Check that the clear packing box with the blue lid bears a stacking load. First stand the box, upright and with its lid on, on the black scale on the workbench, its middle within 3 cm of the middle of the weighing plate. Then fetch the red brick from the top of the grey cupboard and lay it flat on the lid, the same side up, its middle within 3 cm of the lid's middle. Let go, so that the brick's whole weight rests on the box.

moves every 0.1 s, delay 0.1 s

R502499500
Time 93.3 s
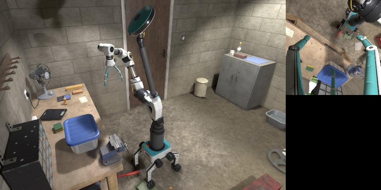C530 R430668614500600500555500416175t500404700i583548700m417548700e461637686

R502497500
R503493500e500498505
R504488501500500501500e501492505
R505482501e501485506
R505476501e501480506
R504471501e500476505
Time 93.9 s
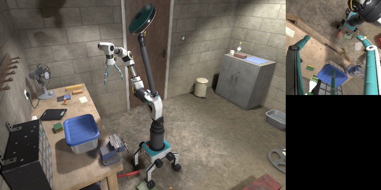C530 R431665614500600500555500416175t500404700i583548700m417548700e462634686

R502466500e500474503
R502465500e499473502
R502466499e499474502
R502468499e499475503
R501472499e498476505
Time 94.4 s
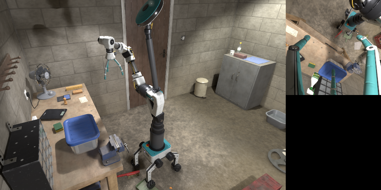C530 R431652614499600500555500416175t500404700i583548700m417548700e463622686

R501470499e498475505
R501470499e498474505
R501469499e499474505
R501470499e498474504
R501470499e498475504
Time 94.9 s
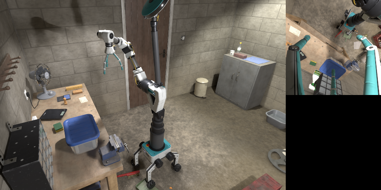C530 R431640614499600500555500416175t500404700i583548700m417548700e463611685

R501472499e498476505
R501472499e498476504
R501473498e498477505
R500472498e497476504
R500472498e497476504
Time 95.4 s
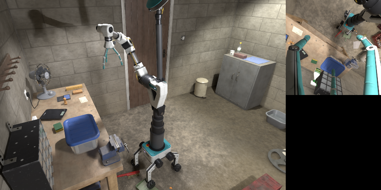C530 R431628614499600500555500416175t500404700i583548700m417548700e463600685

R500472498e497476505
R500472498e497476504
R500472498e498476504
R500473498e498476504
R500473498e498476505
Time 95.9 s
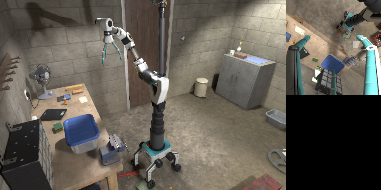C530 R431617614499600500555500416175t500404700i583548700m417548700e462589684

R501473498e497476505
R500474499e497476505
R500477499e496477507
R500482499e496481507
R500488498e496488507
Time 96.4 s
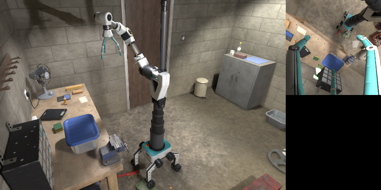C530 R430607614499600500555500416175t500404700i583548700m417548700e462578684

Re497496505
R501497498500500499500
hold
hold
hold
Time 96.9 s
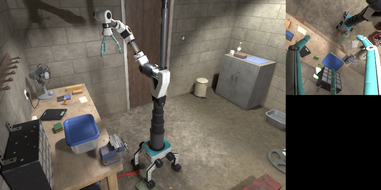C530 R430604614500600500555500416175t500404700i583548700m417548700e461575685

R501499499 B498500500
B489500500
B480500500
B478500500
B486500500
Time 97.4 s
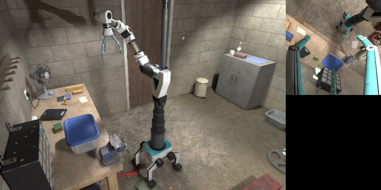C530 R433605615501600500555500416175t500404700i583548700m417548700e464575687

B488499500
B482499500
B477500500
B483500500
B490501500
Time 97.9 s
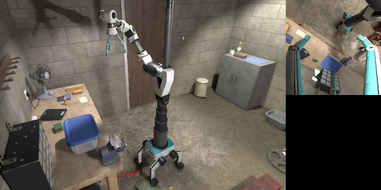C530 R441604621501600500555500416175t500404700i583548700m417548700e472575691

B487501500
B481501500
B481501500
B489500500
B488500500
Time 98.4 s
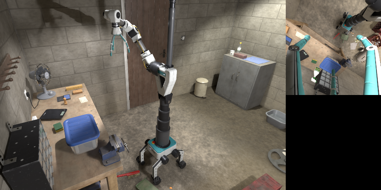C530 R449604625500600500555500416175t500404700i583548700m417548700e479575696

R495501499500500500500 B481499500
B477499500
B485499500
B488500500
B479500500
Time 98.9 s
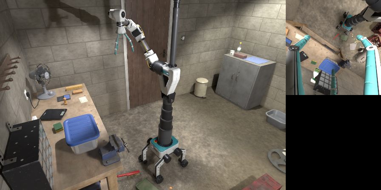C530 R455604630500600500555500416175t500404700i583548700m417548700e486575702

B464500500
R510496503 B457500500
B460500499
B472500499
B488500500
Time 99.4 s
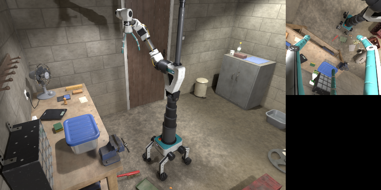C530 R471603641499600499555500416175t500404700i583548700m417548700e501575712

B500496503
B505488507
B507480511
B509472515
B510465520
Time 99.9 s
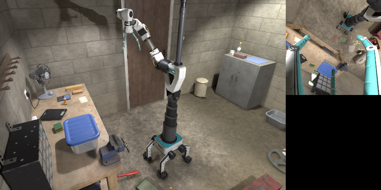C530 R469604641500600500556500417175t500404700i583548700m417548700e498575715

B512459524
B515454527
B517448530
B518444532
B519440535
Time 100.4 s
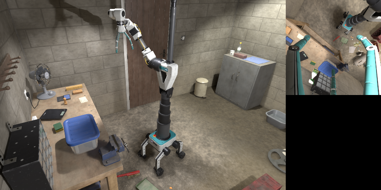C530 R454604646500600500563500422175t500404700i583548700m417548700e474575722

B520437537
B521434538
B522432539
B523431540
B522432540
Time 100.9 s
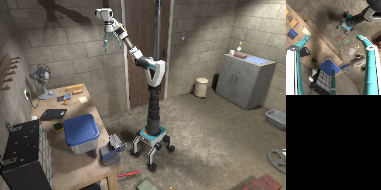C530 R424604650500600500574500432175t500404700i583548700m417548700e436575728

B522433539
B521435537
B520438536
B519442534
B518445531
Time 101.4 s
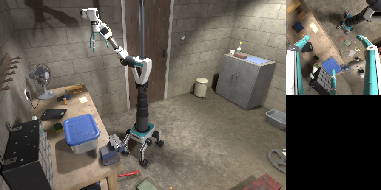C530 R395604650500600499582500443175t500404700i583548700m417548700e397575727

B516450528
B513456526
B511463522
B509469518
B507476514
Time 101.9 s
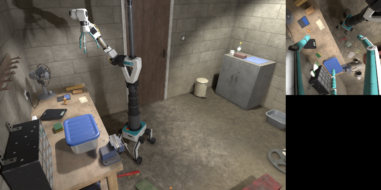C530 R376604647500600500587500451175t500404700i583548700m417548700e370575724

B505483510
B503491505
hold
hold
hold
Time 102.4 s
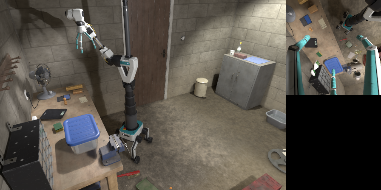C530 R369604645500600500589500455175t500404700i583548700m417548700e362575722

hold
hold
hold
hold
hold
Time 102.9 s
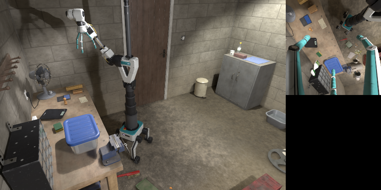C530 R370604645500600500589500455175t500404700i583548700m417548700e361575723

hold
hold
Rt500481492i515509493m485509493
Rt500478490i524514487m476514487
Rt500483492i523514486m477514486
Ri522513484m478513484
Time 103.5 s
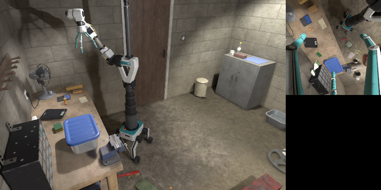C530 R369604645500600500589500455175t500387693i597556693m403556693e361575723

Ri515508489m485508489
hold
hold
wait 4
R503498502
hold
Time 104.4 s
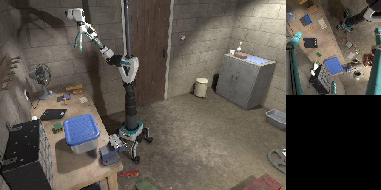C530 R370604645500600500589500455175t500382690i620569677m380569677e361575723

hold
R503499501
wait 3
R502499501499500499500
R502500501498500497500
R501502502497499494500e492505509
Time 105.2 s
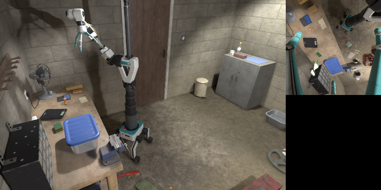C530 R370604646500600499589499455175t500382690i620569677m380569677e361575723

R501503502496499491500
R502504503494499488500e486510517
R502505503492499484500e482514521
R502505503490499481500e480518525
R502504503489499477500e477522528
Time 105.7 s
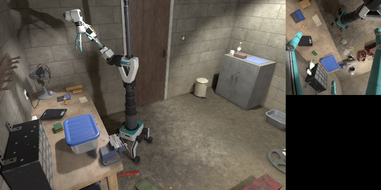C530 R371606646513599493589485456175t500382690i620569677m380569677e357578728

R503502502487500473500e474527530
R503498501485501469500e472531533
R502494500483502466500e470537535
R500489499482503462500e469543536
R496484498481505459500e468549536
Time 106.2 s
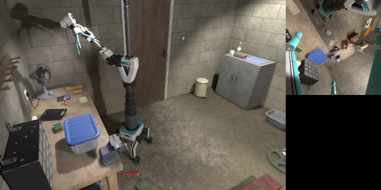C530 R374605645548584476576446463175t500382690i620569677m380569677e348588741

R489479497481506455500e468555535
R480476496481508451500e469561534
R469474495482510448500e471567532
R457476493484512445500e473572529
R445481491487513442500e475578525
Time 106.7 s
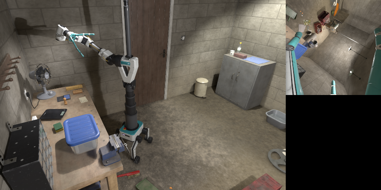C530 R370594642583532454524405478175t500382690i620569677m380569677e336608754

R434492487491513439500e477582518
R426507481496512437500e480587512
R423527473500510436500e484589506
R426548462505509437500e486591497
R437568447510510443500e491591490
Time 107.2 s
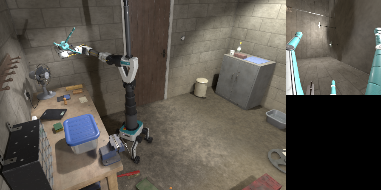C530 R342587635568458440442419492175t500382690i620569677m380569677e327639761

R457578435515513457500e495583485
R480578428518517475500e497569478
R499571428520519493500e499551478
R512565433522518506500e499537476
R519563438524515511500e499529475
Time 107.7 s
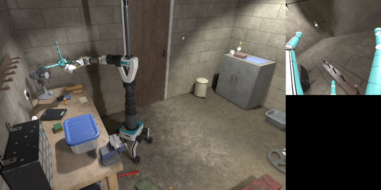C530 R322615610525443422407463498175t500382690i620569677m380569677e325672755

R518567442526510507500e500528473
R510580442530503492500
R502597442534496469500
R498610445536491447500e506534464
R503612452535490434500e508533465
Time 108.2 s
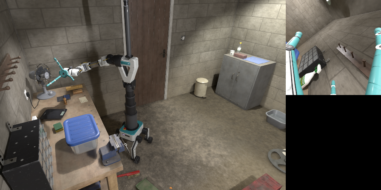C530 R325644586516472405408462496175t500382690i620569677m380569677e325687741

R513606460533489430500e510531467
R524595468530490432500
R533583473528490437500
R540571478525490442500
R544558482523490449500
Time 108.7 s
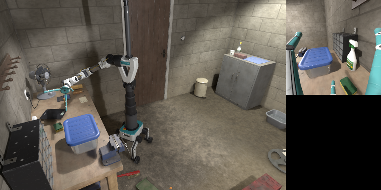C530 R330693567522503403422561484175t500382690i620569677m380569677e330700728

R545547487521491455500
R542536490518492461500
R538529493515493467500
R532521494512494473500
R526514496509495480500
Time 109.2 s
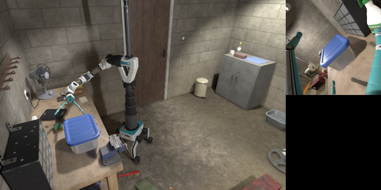C530 R347713561539510409476597501175t500382690i620569677m380569677e334708718

R518508498507496487500
R512504499
R506501500502499497500
hold
hold
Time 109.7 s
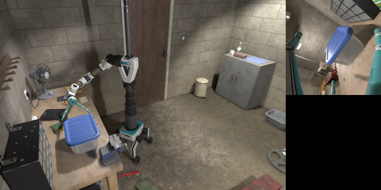C530 R355718560546510412495599509175t500382690i620569677m380569677e336710715

R502500499
R509510490
R517521479
R524531470e517517471
R526534466500501501500e521518467
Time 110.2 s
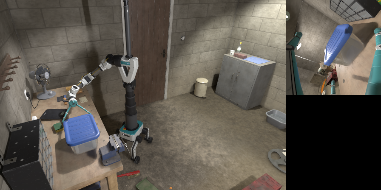C530 R358722556546510412496599509175t500382690i620569677m380569677e338712713

R523534467e522517468
R521532469e524516468
R518529470500501500500e523514468
R518525471e523511469
R516519473
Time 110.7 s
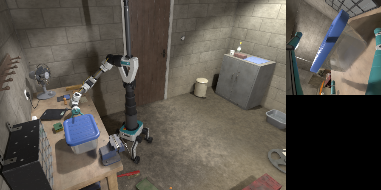C530 R366735543545510411495599509175t500382690i620569677m380569677e347719699

R515512476
R510506483
hold
hold
hold
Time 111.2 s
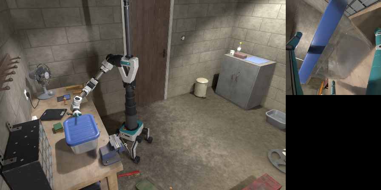C530 R370740535545510411495599509175t500382690i620569677m380569677e353721690

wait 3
R501498501
hold
hold
R501498501t500527509i459477522m541477522
Rt500533509i454474522m546474522
Rt500527507i462478516m538478516
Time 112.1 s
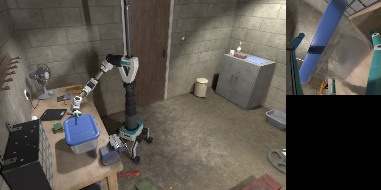C530 R370740535545510411495599509175t500398696i599557691m401557691e353721690

Rt500515501i486495507m513495507
Rt500513501i486498508
Rt500512500
R502497500t500512500
Rt500511499
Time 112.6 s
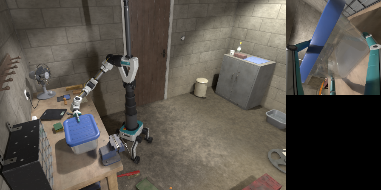C530 R369740535545510411495599509175t500427700i598554693m403553693e353721690

Rt500512500m514495506
Rt500504500i478489509m522489509
Rt500517501i458476514m541477514
Rt500534499i436463514m564464514
Rt500548495i420456511m580457511
Rt500548495i420458510
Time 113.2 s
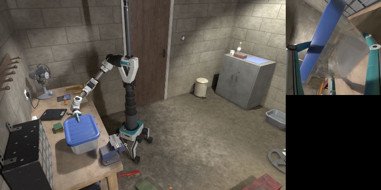C530 R370740535545511411495599509175t500433699i597553694m404552694e353721690

Ri419458510
Rt500546495i421458510m579458510
hold
hold
Ri421459510m579459510
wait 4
Ri420460510m579460510
hold
hold
hold
Ri420460511m579461511
hold
Ri420461511
hold
hold
Rm579461511
Ri420461511m579462511
Ri420462511
hold
hold
hold
Rm579463511
Ri420463511
hold
Ri419463511
Rm579463511
hold
Rm579464511
Rt500545496
Ri419463511
hold
Ri419464511
Rt500544496m579464511
hold
hold
R502493501m579465511
R503486501
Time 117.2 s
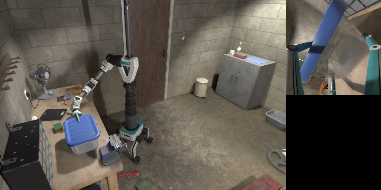C530 R370740535545510411495599509175t500436699i596555694m404554694e353721690

R503476501
R502466501
R502458501i419463511
R501455500t500539496
R502466501m579462512
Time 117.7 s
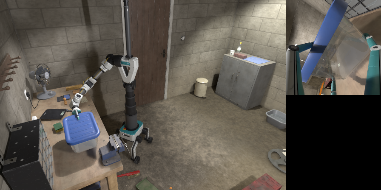C530 R370730535545512411495599511175t500440700i596558693m404557693e348717691

R502479501
R503490501m580463512
hold
Ri419461512
Rt500538496
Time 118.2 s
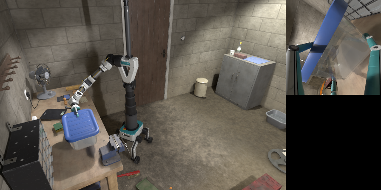C530 R370724535545512411495599511175t500440700i597558693m404558693e345713692

R502496502i418462512
R492496513498501499500
R478496528498502499500
R465496543498503499500
R458496550497503499500t500537496m580463512
R457496552497503499500e488501549
R457496551497503499500m581463512
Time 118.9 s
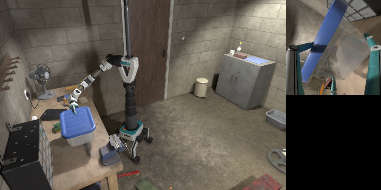C530 R360724546542512410495599511175t500440700i596559693m404558693e341713703

R457495551497503499500
R457496551497503499500i418462512
R457496551497503499500t500536496i417462512
R457496550497503499500
R457496550498503499500
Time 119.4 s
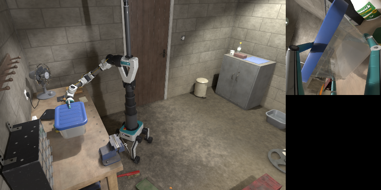C530 R341724566538510408496599509175t500440700i596559692m404558693e336711722

R457496550498503499500
R455497548498504499500m581463512
R453497546
R451498543497503500500
R449498541497503500500t500535496
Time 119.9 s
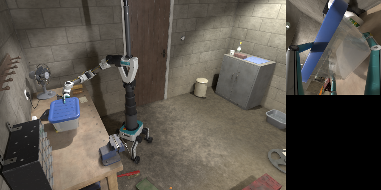C530 R322724586533510406497600509175t500440700i596559692m404558693e336708738

R448499540497504500500
R447499540498504499500i416462511e499497506
R447499540498503499500m582464512e498496502
R447499539498503499500e497496498
R448499539497503499500e497497494
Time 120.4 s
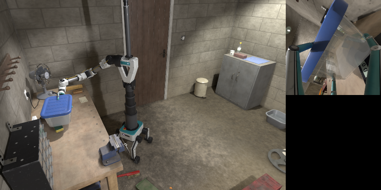C530 R300725602529509405497600509175t500440700i596559693m404558693e335706744

R448499539498504499500
R448499539498504500500t500534497i416463512
R448499539498504500500
R454506535
R464516528498503499500i415463512
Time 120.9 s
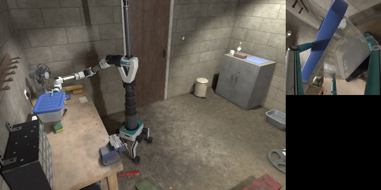C530 R277726617525508403498600508175t500441700i596559692m404559692e333703742

R478522518
R491522510
R499517504498500500500t500533497m583464512
R503513502
R503509501i415463511
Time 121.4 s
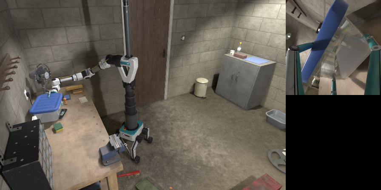C530 R266734625522508403499600507175t500440700i596559692m404559692e332704734

hold
R504506500
Rt500535497
Rm584467511
hold
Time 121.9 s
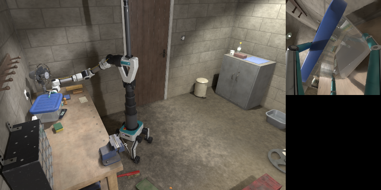C530 R266735625523507403498600506175t500438700i596557693m404556693e332704731

Rt500492500i461485512m537486512
Rt500488501i521512485m480512486
Rt500478497i522514484m478514484
Rt500472494i519518484m480517484
Rt500476494i514509487m485509487
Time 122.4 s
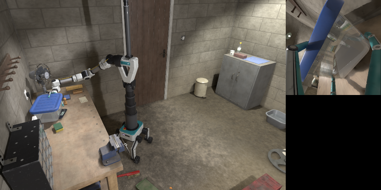C530 R266736625523507403499600507175t500424700i609564685m391563685e332704731

Rt500485497i503501498m497501498
Rt500490498i499497502m501498502
Rt500491498i496496505m505497505
Rt500491498m503498503
Rt500491498i499499502
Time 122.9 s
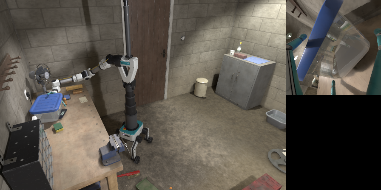C530 R266737625523506403499600506175t500394693i617568678m382568678e332704731

Rt500491497
Rt500490496
Rt500491495
Rt500494497
hold
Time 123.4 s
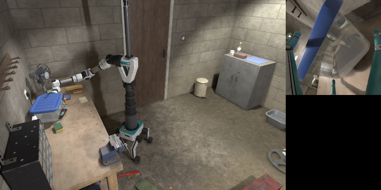C530 R266737625523506403499600506175t500378687i616568680m383567679e332704731

hold
hold
R503497502
hold
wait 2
R502484504
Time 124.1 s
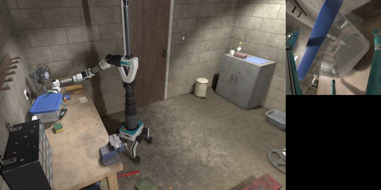C530 R267737625523506403499600506175t500375686i616568680m383567679e332704731

R501471508500501500500
R499460517501504501500
R498456526502506501500
R498455534502510501500
R498455538502512500500e512484563
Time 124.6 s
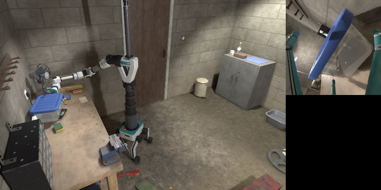C530 R266729628520507402499600507175t500375686i616568680m383567679e332702742

R503454538503514500500e520492562
R508452537503514500500e526500556
R515450536504513500500e531505552
R525448536505512500500e534502551
R534447536505511500500
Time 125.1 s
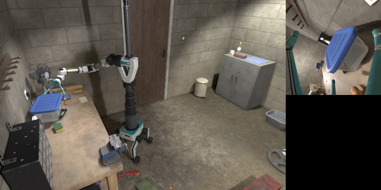C530 R265710644501513401500599513175t500375686i616568680m383567679e340698768

R543448533505510501500
R550451531505509500500
R553453529505509500500
R548459525504507500500
R533472517502505500500
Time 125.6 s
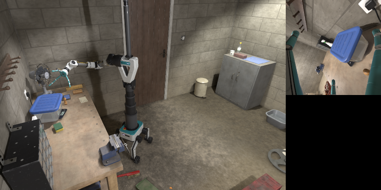C530 R280691657487520403503598520175t500375686i616568680m383567679e356694790

R517485508
hold
hold
hold
hold
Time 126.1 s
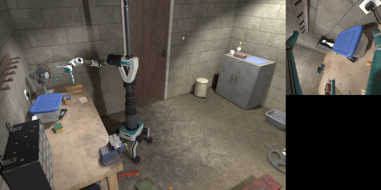C530 R287684662482522404504597522175t500375686i616568680m383567679e362692796

hold
hold
R501500498
hold
R501500498
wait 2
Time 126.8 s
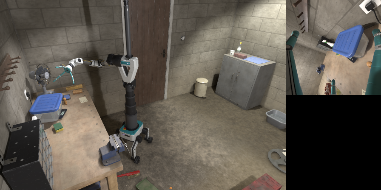C530 R287684661483522404504598522175t500375686i616568680m383567679e362693795

hold
R501499499
R501498498
R501498496501499502500
R502496494501498504500
R502495491501498507500
R502493488502497509500e492505492
R502491485502497512500e489506488
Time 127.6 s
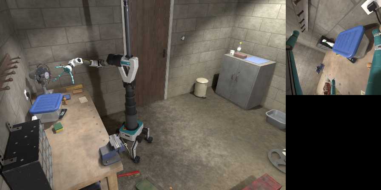C530 R287684660483522404500597523175t500375686i616568680m383567679e360692795

R503488482503496514500e487507486
R503486480503495517500e485505484
R503483478503495519500e484504483
R503481476503494522500e482504480
R503479474504494524500e481503479
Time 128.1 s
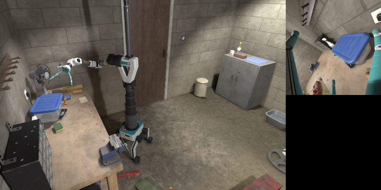C530 R288679653484523404479594526175t500375686i616568680m383567679e355694789

R505479473504494526500e481503478
R508483471504493527500e481503477
R514489470505491527500e483506477
R519495468505488527500e484507475
R523497466505487527500e485508474
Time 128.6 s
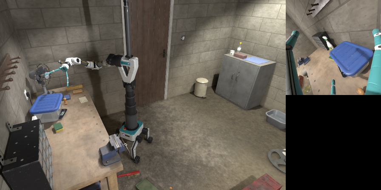C530 R290673642486523404445579527175t500375686i616568680m383567679e347695781

R526499465505486529500e485507473
R528498464505485531500e484505472
R530497463505484533500e484505471
R531496463504483534500e484504470
R534498463504482535500e485503469
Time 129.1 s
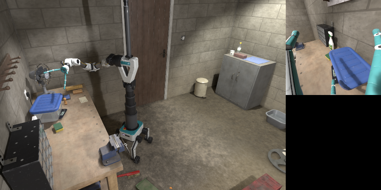C530 R300673628495526404414548518175t500375686i616568680m383567679e341697770

R538500464504480536500e486503469
R542502464504479537500e486502468
R545503465503477538500e486500467
R546504466502476540500e486498467
R547503467502475541500e486495467
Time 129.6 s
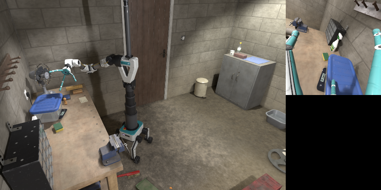C530 R315674613507532406400499492175t500375686i616568680m383567679e334697757

R547503469501474542500e487493467
R546502472501474543500e487491467
R545503475500473544500e487487469
R543503478500472544500
R541503481500471545500
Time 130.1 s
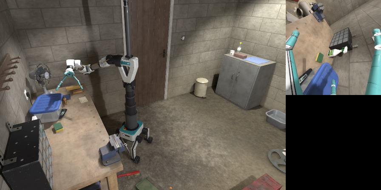C530 R334676600518542411427446460175t500375686i616568680m383567679e328693743

R538503484500471545500e488480474
R536504486499471545500e489477476
R532504489499470545500e489473480
R528504492500470545500e490472481
R524505495500470545500e491471483
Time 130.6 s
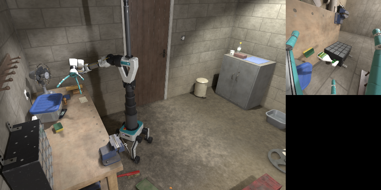C530 R349679594522555419493418443175t500375686i616568680m383567679e323686731

R520505497501470544500e492471484
R515506499501470543500e493469488
R511505501502471542500e493467491
R507505503503471541500e494468493
R503504505504472540500e495469494
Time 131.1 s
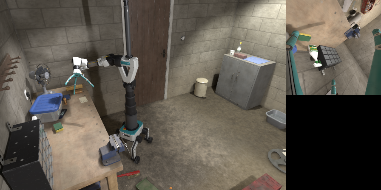C530 R356683593516568428562437454175t500375686i616568680m383567679e320674723

R500503506504472539500e496470497
R497503507505473538500e497470498
R494503509506474536500e498472499
R491502510507475534500e499472500
R489501511508476533500e499473502
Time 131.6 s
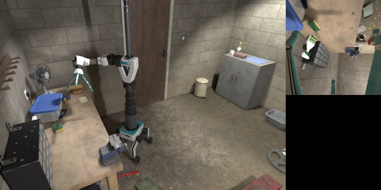C530 R355685596502577436597484484175t500375686i616568680m383567679e319661720

R487499511508477531500e499473505
R485499512509479529500e500475506
R484498512509480527500e501476507
R484498513510481526500e501479506
R484498513510482524500e501480508
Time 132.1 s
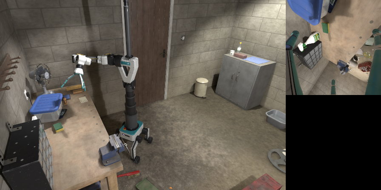C530 R348686601487582444595526517175t500375686i616568680m383567679e318651720

R485497513510484522500e501482508
R485496513509485520500e501485510
R486496512509487518500e501487508
R486496512509488516500e502487507
R487496511508489515500e502488508
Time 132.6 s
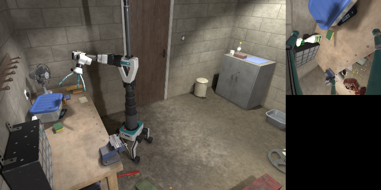C530 R340686606474583450576549542175t500375686i616568680m383567679e319643722

R489496510507490513500e502490508
R491495509506492511500e501493508
R492496508506493510500e501493507
R493497507505495508500e501494506
R495497506504496506500
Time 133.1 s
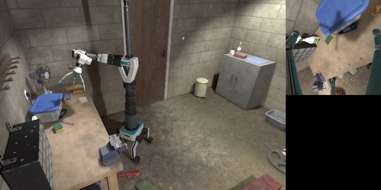C530 R334684610466582454560556557175t500375686i616568680m383567679e320639724

R497497504503497504500
R499498503502498503500
hold
hold
hold
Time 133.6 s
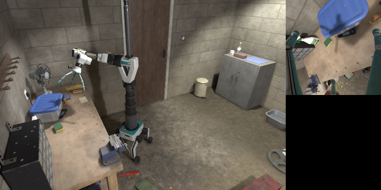C530 R332684612463582456554557562175t500375686i616568680m383567679e320637725

hold
hold
R502498502
hold
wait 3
B500501501
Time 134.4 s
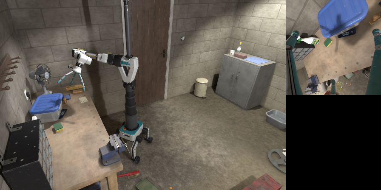C530 R332684612463582456554557562175t500375686i616568680m383567679e320637725

B499504504
B497508509
B494514514
B492519519
B491524523
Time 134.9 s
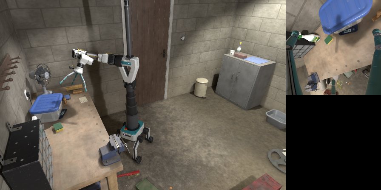C530 R339684608464582455552557563175t500375686i616568680m383567679e323637721

B489528528
B487533533
B485537538
B483541542
B481545546
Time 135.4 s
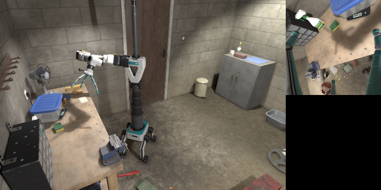C530 R370684593470582451544557569175t500375686i616568680m383567679e339637704

B480549550
B478552554
B476555557
B475558560
B474561562
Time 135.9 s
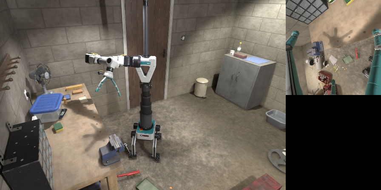C530 R423684577480582446530557576175t500375686i616568680m383567679e371637680

B473563565
B472565567
B471566569
B470568570
B469569572
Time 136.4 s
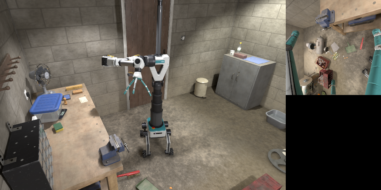C530 R494684571493582443510557581175t500375686i616568680m383567679e416637659

B469570572
B469570573
B469570573
B469569572
B469569571
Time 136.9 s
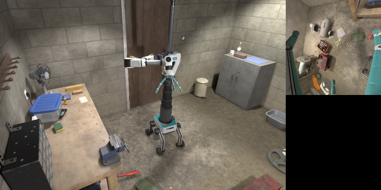C530 R569684585508582443488557581175t500375686i616568680m383567679e470637649

B470568570
B470567569
B471565567
B472563565
B474561563
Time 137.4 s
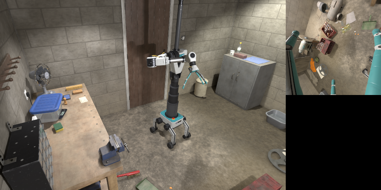C530 R635684617522582447468557575175t500375686i616568680m383567679e523637654

R499499501 B475558560
B477555557
B478552554
B479549550
B481545546
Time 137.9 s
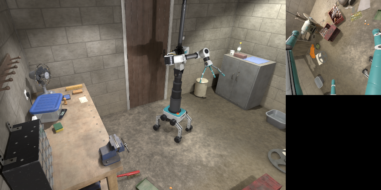C530 R683684655533582453453557567175t500375686i616568680m383567679e566637669

B483541542
B485537538
B487533534
B489528529
B490524524
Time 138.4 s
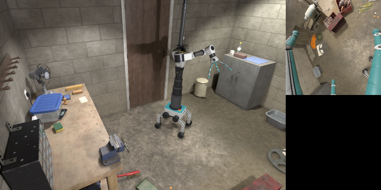C530 R709684686540582458444557559175t500375686i616568680m383567679e593637684

B492519520
B495514515
B497509509
B498504504
B501502503
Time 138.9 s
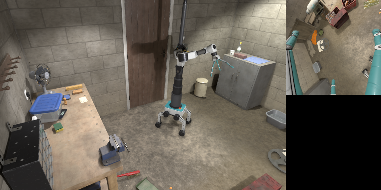C530 R719684700542582461440557556175t500375686i616568680m383567679e604638692

B506502506
B511504511
B516507516
B521510521
B525512526
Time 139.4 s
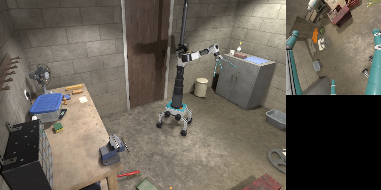C530 R729684702544582463438557554175t500375686i616568680m383567679e614637691

B530514531
B534515536
B539517541
B542519545
B546522548
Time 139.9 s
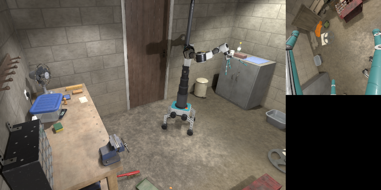C530 R765684716548582469432558545175t500375686i616568680m383567679e650637689

B550524552
B553526556
B556527560
B558528563
B561530565
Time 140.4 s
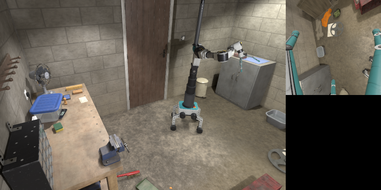C530 R817684746553582479424557530175t500375686i616568680m383567679e708637696

B563531567
B565532569
B566533571
B567534572
B568534573
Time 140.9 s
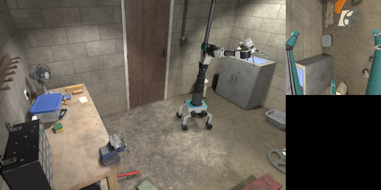C530 R871684796557582493419557510175t500375686i616568680m383567679e777637721

B568534573
B568534573
B568534573
B568534573
B567534572
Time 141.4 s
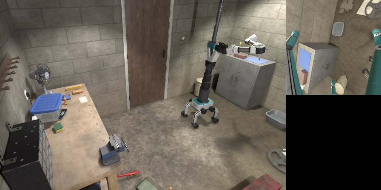C530 R912684863557582509419557488175t500375686i616568680m383567679e842637765

B566533570
B564532568
B562530566
B559529564
B557528561
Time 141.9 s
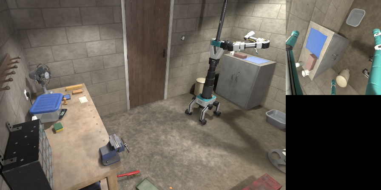C530 R934684935553582522425557468175t500375686i616568680m383567679e891637823

B554527558
B552525555
B548523551
B544521547
B540519543
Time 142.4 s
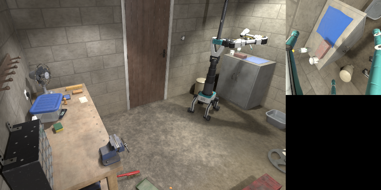C530 R937684995547582533433557453175t500375686i616568680m383567679e919637878

B537517538
B532515534
B528512529
B523510524
B518508519
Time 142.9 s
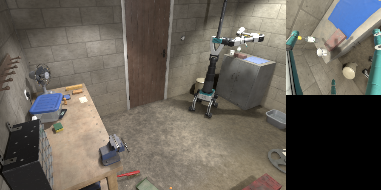C530 R933684999542582539439557445175t500375686i616568680m383567679e931637916

B513506515
B509504510
hold
hold
hold
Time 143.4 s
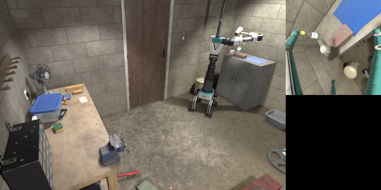C530 R931684999541582540441557443175t500375686i616568680m383567679e934637929

hold
hold
hold
hold
hold
hold
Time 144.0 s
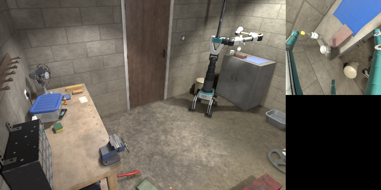C530 R931684999541582540441557443175t500375686i616568680m383567679e934637929

R508512506496503505500t500528514i467481520m533481520
R518526512492506511500
R526538517489509515500t500522510
R529542519488510517500i492495503
R529543518487510517500
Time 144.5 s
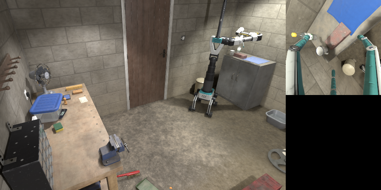C530 R935691999535588533434548442175t500403700i585550699m415549699e934637934

R529543517487510517500
R530544518487510517500e498506543
R530544518488511517500e496508547
R531544518488511517500e493510552
R528542517488510516500
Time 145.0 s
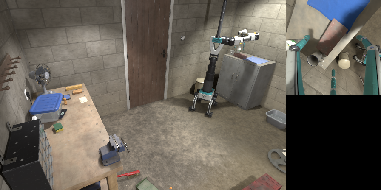C530 R948712999512599509416515448175t500404700i583548699m416548699e933639951

R520529512492507511500
R510515507
hold
hold
R498498499500500500500
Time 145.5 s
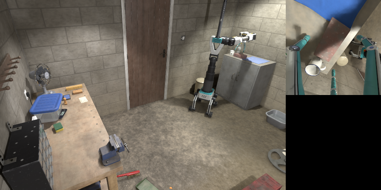C530 R954722999500600500411500454175t500404700i583548699m416548699e931643965

hold
hold
hold
R499517500
R500534501
R500545500
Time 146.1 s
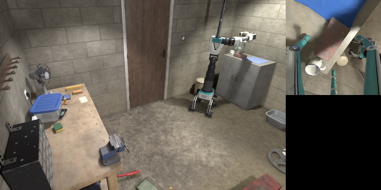C530 R954722999500600500411500454175t500404700i583548699m416548699e931643966

R500543501e500519505
R499538500501501499500e500515503
R498535499
R498534499
R498531500
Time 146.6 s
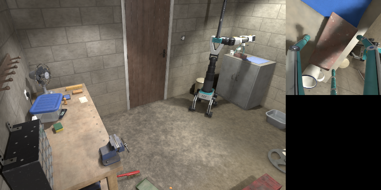C530 R954740999500600500411500455175t500404700i583548699m416548699e931650967

R498522500
hold
hold
hold
hold
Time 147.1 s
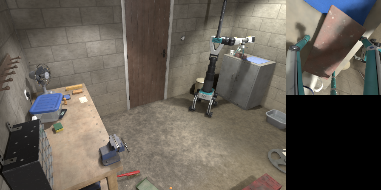C530 R954748999500600500411500455175t500404700i583548699m416548699e931654968

Rt500505500i495497500m505497500
hold
Ri496497500m504498500
Rt500504500i496498500m504498500
Rt500504500i496498500m504497500
Rt500504500i496498500m504498500
Rt500504500i496498500m504498500
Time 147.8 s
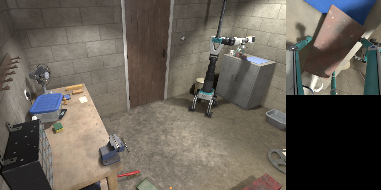C530 R954748999500600500411501455164t500411700i576544700m424544700e931654968

Rt500504500i496498500m504498500
Rt500504500i496498500m504498500
Rt500503500i496498500m504498500
Rt500503500i496497500m504498500
Rt500503500i496497500m504497500
Rt500503500i496497500m504497500
Rt500503499i496497500m499500500
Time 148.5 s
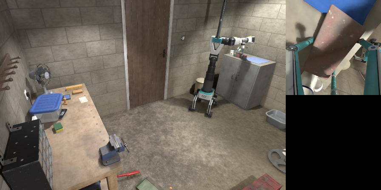C530 R954748999500600500411500455142t500421700i566539699m434539700e931654968

Rt500503499i496496500
Rt500504500i496496500
Rt500506500i495496500
Rt500506500
R499498500500499500500t500505500i495495501
Rt500501500i498496501m501498500
Rt500515501i481486502m519488502
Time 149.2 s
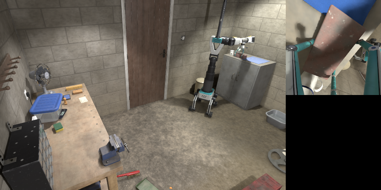C530 R954748999500600500411500455136t500429699i563539699m432540700e931654968

Rt500530500i462475499m537478501
Rt500541498i451468495m547472498
Rt500542497i465468495m532472498
Rt500550494i477463493m521467495
Rt500545496i486460494m512465495
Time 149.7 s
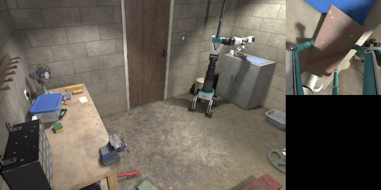C530 R954748999500600500411500454104t500431699i536537700m461537701e931654968

Ri487459494m510464495
Ri489459495m508464496
Ri491459495m506464497
Ri493458495m504464497
R500498500501500498500i495458495m503463497
R497496499504501493500i497457495m501463497
R494495497507501487500i498457495m500462496
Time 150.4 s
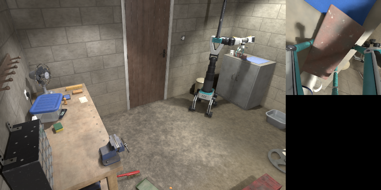C530 R954748999501600500411501454104t500430698i536536699m459535701e931654968

R490493496510501482500
R488492495511501479500
R487493494512501478500e507499470
R486494494512500477500e505501473
R485495494512500477500e504503476
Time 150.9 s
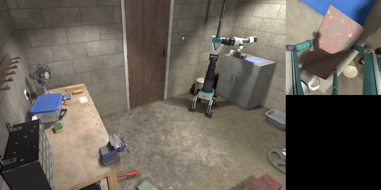C530 R952747999523597511414526456104t500429698i535536699m459535700e934653958

R484496494512500477500
R485499494512500477500
R485500494512500477500
R486500493512500477500
R486500493512500478500
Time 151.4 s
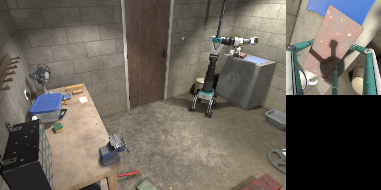C530 R949745999550583525426555462104t500428698i535535699m458535700e935655951

R486500493512500478500
R486500494512500478500
R486499494512500478500i472470493m529472495
R486498494512500478500
R487495494512500478500
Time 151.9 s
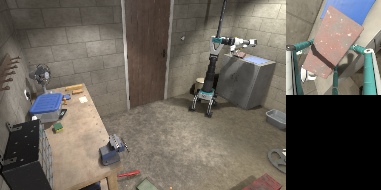C530 R946744999571561536446579472102t500429698i534535699m461536700e934664951

R488491494512501479500i478468494m522470495e495529506
R492476496510501482500i482466494m518468495
R495459498508501485500i482463493m517465495
R500441501i479464493m520466495
R503431503
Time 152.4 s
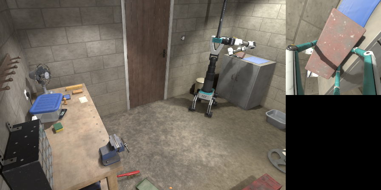C530 R944739999582538542466592482100t500438699i527544698m466544699e933673954

R503424503
R504427501e505472484
R506433491502502498500e504476480
R508445479501505498500e504480475
R511458464501508498500e503486469
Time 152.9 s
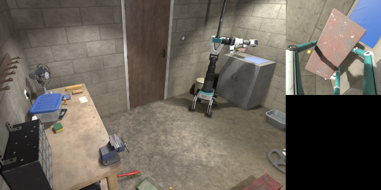C530 R947713999584535542468594484100t500439699i527545698m467545699e935663949

R512468455501511498500e502491468
R513474449501512499500e501493464
R512477448501512499500e500495462
R513477448501512499500e499495460
R512478447500512498500e497496462
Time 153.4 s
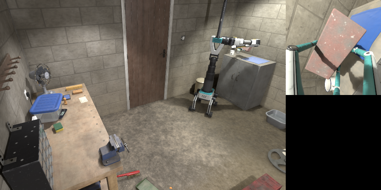C530 R954703999589535529467594490100t500439699i527545698m467545699e936659936

R512478447500513498500e496498462
R512478448500513498500e495498461
R513478448500512499500e493497459
R513478448500512499500e492496458
R513477447500512499500e490496458
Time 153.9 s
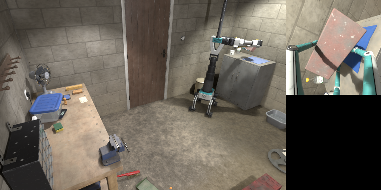C530 R961697999593535513465594495100t500439699i527545698m467545699e934658922

R513477447501513498500
R513477448501513498500
R513478448500512498500
R513478449500512499500
R513478448500512499500
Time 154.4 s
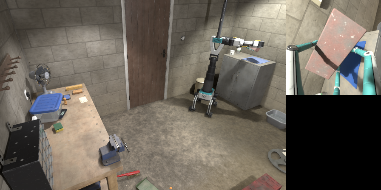C530 R969691987594535498465594501100t500439699i527545698m467545699e930657905

R513477448500512499500
R513478448500512498500
R514477449500513498500
R514477449500513498500
R514477449500513499500
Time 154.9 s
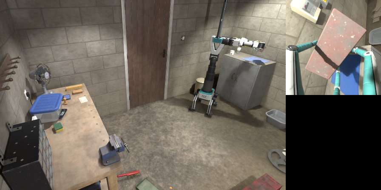C530 R976685964592535482466594507100t500439699i527545698m467545699e923658890

R514478449500512499500e476507467
R514477448500512498500
R515477448500512498500
R515478449499512498500
R515477449499512499500
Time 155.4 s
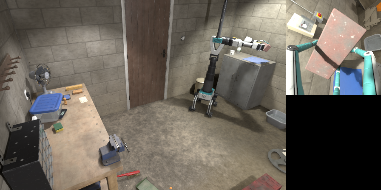C530 R983679942587535466467594513100t500439699i527545698m467545699e914659878

R514477449499512499500
R513477451500512498500e482507482
R508481465
R503486481500505498500
hold
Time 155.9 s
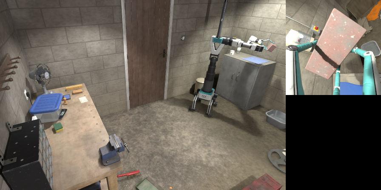C530 R990673922581535453470594518100t500438699i527545698m467545699e907661870

hold
hold
hold
B499500499
B495499496
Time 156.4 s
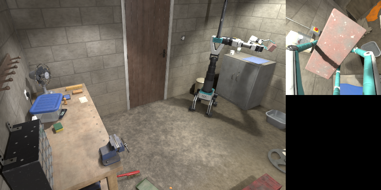C530 R990673921581535453470594518100t500439699i527545698m467545699e907662870

B490498493
B485497489
B479496484
R495493499 B474495480
B469495476
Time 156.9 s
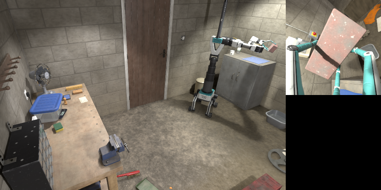C530 R986673907579535449471594519100t500439699i527545698m467545699e902662860

B464495472
B458494469
B454493465
B450492462
B446492459
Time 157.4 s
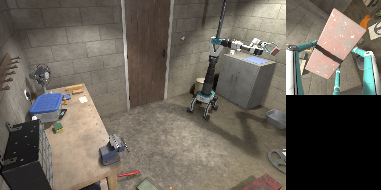C530 R970673865573535441473594522100t500439699i527545698m467545699e882662831

B442492456
B439491453
B436491451
B433491449
B431491448
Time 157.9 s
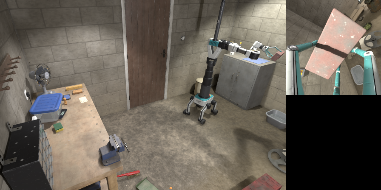C530 R937673808561535429477594527100t500439699i527545698m467545699e846662790

R494491503499500498500 B429490446
B427490444
B426490443
B425490443
B424490443
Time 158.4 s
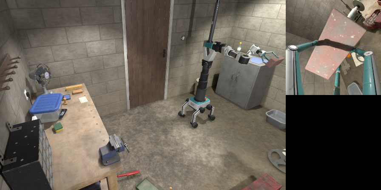C530 R886673747546535418483594531100t500439699i527545698m467545699e794662748

B424490442
B425490442
B425490443
B426490444
B428490445
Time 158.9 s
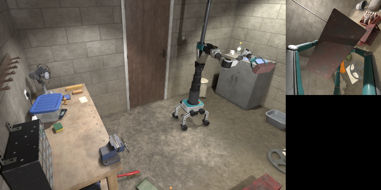C530 R827673700530535411490594533100t500439699i527545698m467545699e731662717

B430491447
B432491449
B435491450
B438491452
R499492505 B441492455
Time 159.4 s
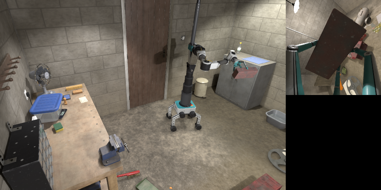C530 R753673663510535407497594535100t500439699i527545698m467545699e668662701

B445492458
B449492461
B453493464
B458494468
B462494471
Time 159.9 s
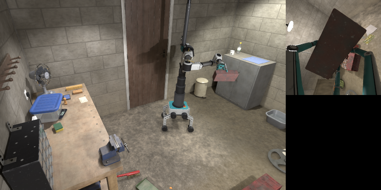C530 R698673647496535406502594535100t500439699i527545698m467545699e618662696

B467495474
B472495478
B478496483
B483497487
B488498491
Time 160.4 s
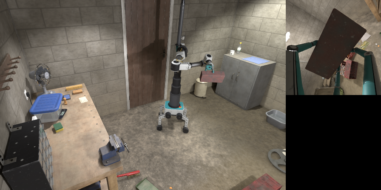C530 R667673642489535407505594534100t500439699i527545698m467545699e588662698

B493499495
B497499498
B499497497
B499492494
B498487490
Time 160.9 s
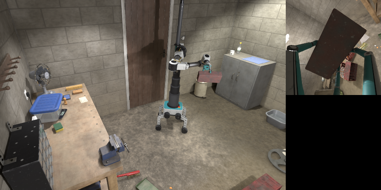C530 R661672641487534407505594534100t500439699i527545698m467545699e582662698

B497483487
B496479483
B495475480
B494471476
B493467473
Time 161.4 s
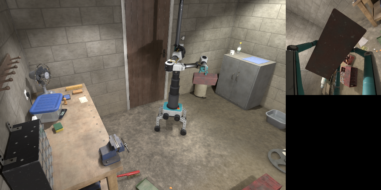C530 R645673628481535408507594534100t500439699i527545698m467545699e570662692

B491463470
B490460468
B490457465
B489453462
B488450459
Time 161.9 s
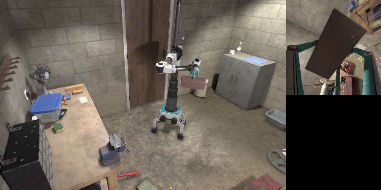C530 R611673607471535411511594533100t500439699i527545698m467545699e546662679

B487447457
B487445455
B486443453
B486441451
B485438450
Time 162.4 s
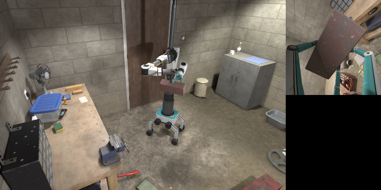C530 R561673585456535417517594531100t500439699i527545698m467545699e509662667

B484437449
B484436448
B484435446
B484434446
B483434446
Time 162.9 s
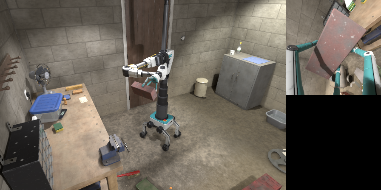C530 R498673570441535427522594527100t500439699i527545698m467545699e464662661

B483434446
B484434446
B484435446
B484435447
B484436448
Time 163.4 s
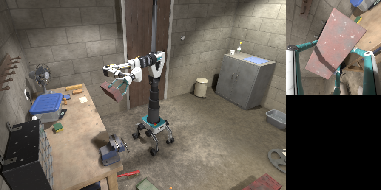C530 R431673567428535440527594522100t500439699i527545698m467545699e416662663

B485438449
B485440450
B486441452
B486443454
B487446456
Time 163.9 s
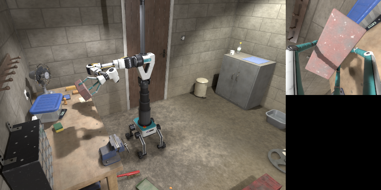C530 R376673575419535453530594517100t500439699i527545698m467545699e372662674

B487448458
B488451460
B489454463
B491458465
B491461468
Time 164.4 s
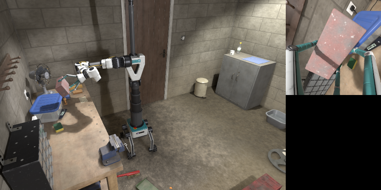C530 R323673593412535467533594512100t500439699i527545698m467545699e339662688

B492465471
B493468474
B494472477
B495477481
B496481485
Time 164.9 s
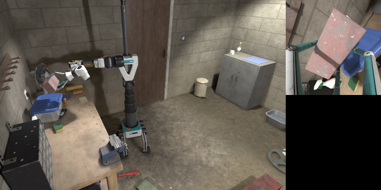C530 R293673607409535476534594508100t500439699i527545698m467545699e317662701

B497485488
B498489491
B499494495
hold
hold
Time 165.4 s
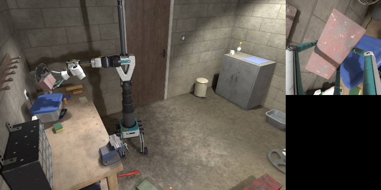C530 R283673612409535479534594507100t500439699i527545698m467545699e309662707

R508514499
R510536496
R511556492e500498492
R510560490500501500500e500499486
R507552492501501496500
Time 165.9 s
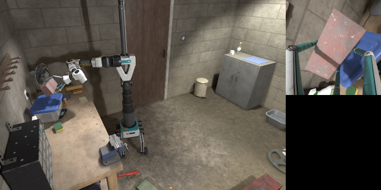C530 R286686610408534479534594507100t500439699i527545698m467545699e309661705

R502540495502501490500
R498526498503500485500
R494516500504500481500
R493507501504500480500
R493501500504500479500
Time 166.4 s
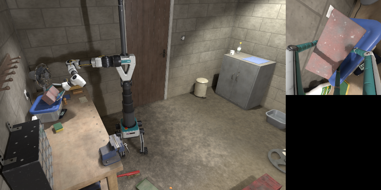C530 R285704608416551482550586511100t500439699i527545698m467545699e309661703

R493496500504499479500
R492493500504499480500e501509504
R492492499504499480500
R491493499504500480500
R491494499504500479500
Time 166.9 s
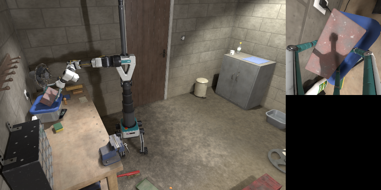C530 R281707607435575486573567516100t500438699i527544698m467543699e309664706

R491495499504500479500
R490495499504500479500i481462494m521465495
R490496499504500480500
R489499498504500480500i482464494m520467495
R489499498504500481500
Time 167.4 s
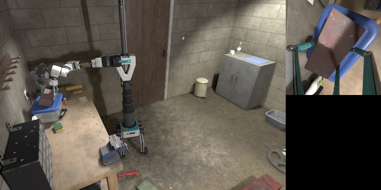C530 R278709606461592492590539519099t500435699i527542698m467542699e309664703

R489500499504499481500
R490500499504499481500m518468496
R490501499504500481500
R490501499504500483500
R494499499502500489500
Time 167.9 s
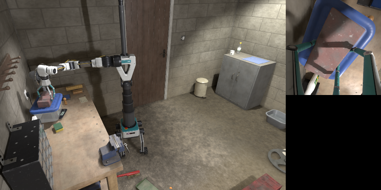C530 R275712605492600498597508521098t500434699i526541698m468540699e309660694

R498499500
hold
hold
Ri483466495m516469497
R499499501
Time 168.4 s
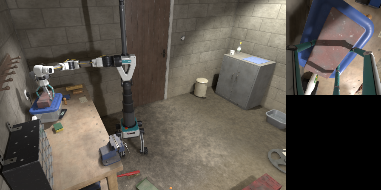C530 R274712605497600499598503521097t500434699i526541698m469540699e310658691

R499502501501500497500t500521500i489487498m510488499
Rt500499500i500499500m500500499
Ri501500500m499500500
R500501502t500498500i502499500m498499500
Rt500498500i502499500m497499500
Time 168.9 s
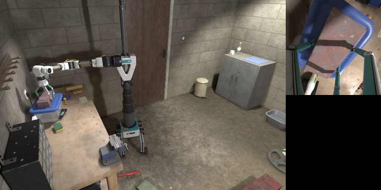C530 R274712605499600499598501521102t500433699i527544698m469543699e310658690

Rt500497500i503499500m496499500
Rt500493501i514501501m483498501
Rt500489500i531499501m474501500
Rt500486501i539503500m464497499
Rt500485500i543499497m465500497
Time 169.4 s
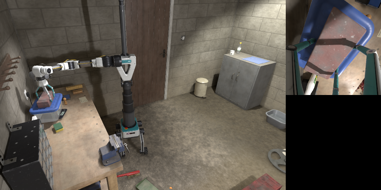C530 R274712605500600500598500521122t500425699i542545699m452544700e310658689

Rt500484500i538501495m468503496
Ri516501500m472504495
Ri507504501m485505498
Ri497502503m504502503
Ri495501502m513500505
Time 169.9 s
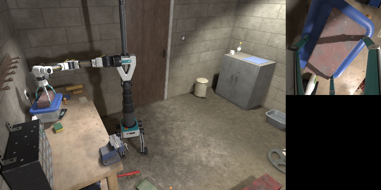C530 R274712605500600500598500521175t500404699i590549697m402549694e310658689

Ri494499502m512499504
hold
hold
R503480501500500501500i499500500
R504462502499500502500
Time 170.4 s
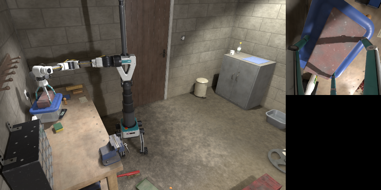C530 R274712605500600500598500521175t500404699i584548699m416548699e310658690

R509447505498499504500
R515444509498499506500e501500499
R519451514498500508500e499504504
R522460516499500509500e499505508
R524468517499500509500
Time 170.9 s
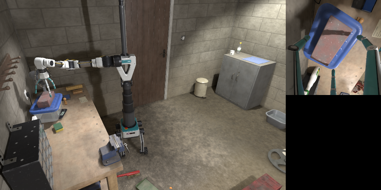C530 R278693607492600497597508522175t500404699i584548699m416548699e310658690

R526470518499500509500
R529469520498500510500
R531466522498500511500
R527470519498500510500
R518480512e500479516
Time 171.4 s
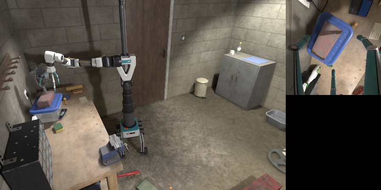C530 R287681614478597495595523521175t500404699i584548699m416548699e309656698

hold
hold
hold
hold
hold
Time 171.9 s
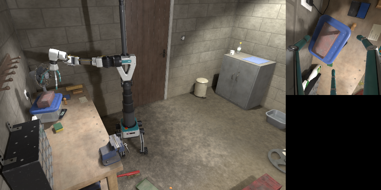C530 R290678616474596494594526521175t500404699i584548699m416548699e309651702

hold
hold
hold
hold
hold
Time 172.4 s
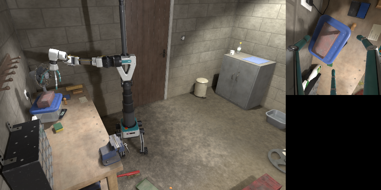C530 R290678616474596494594526521175t500404699i584548699m416548699e309651702

hold
hold
hold
hold
hold
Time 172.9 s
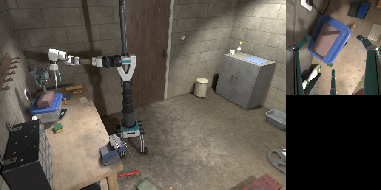C530 R290678616474596494594526521175t500404699i584548699m416548699e309651702

done
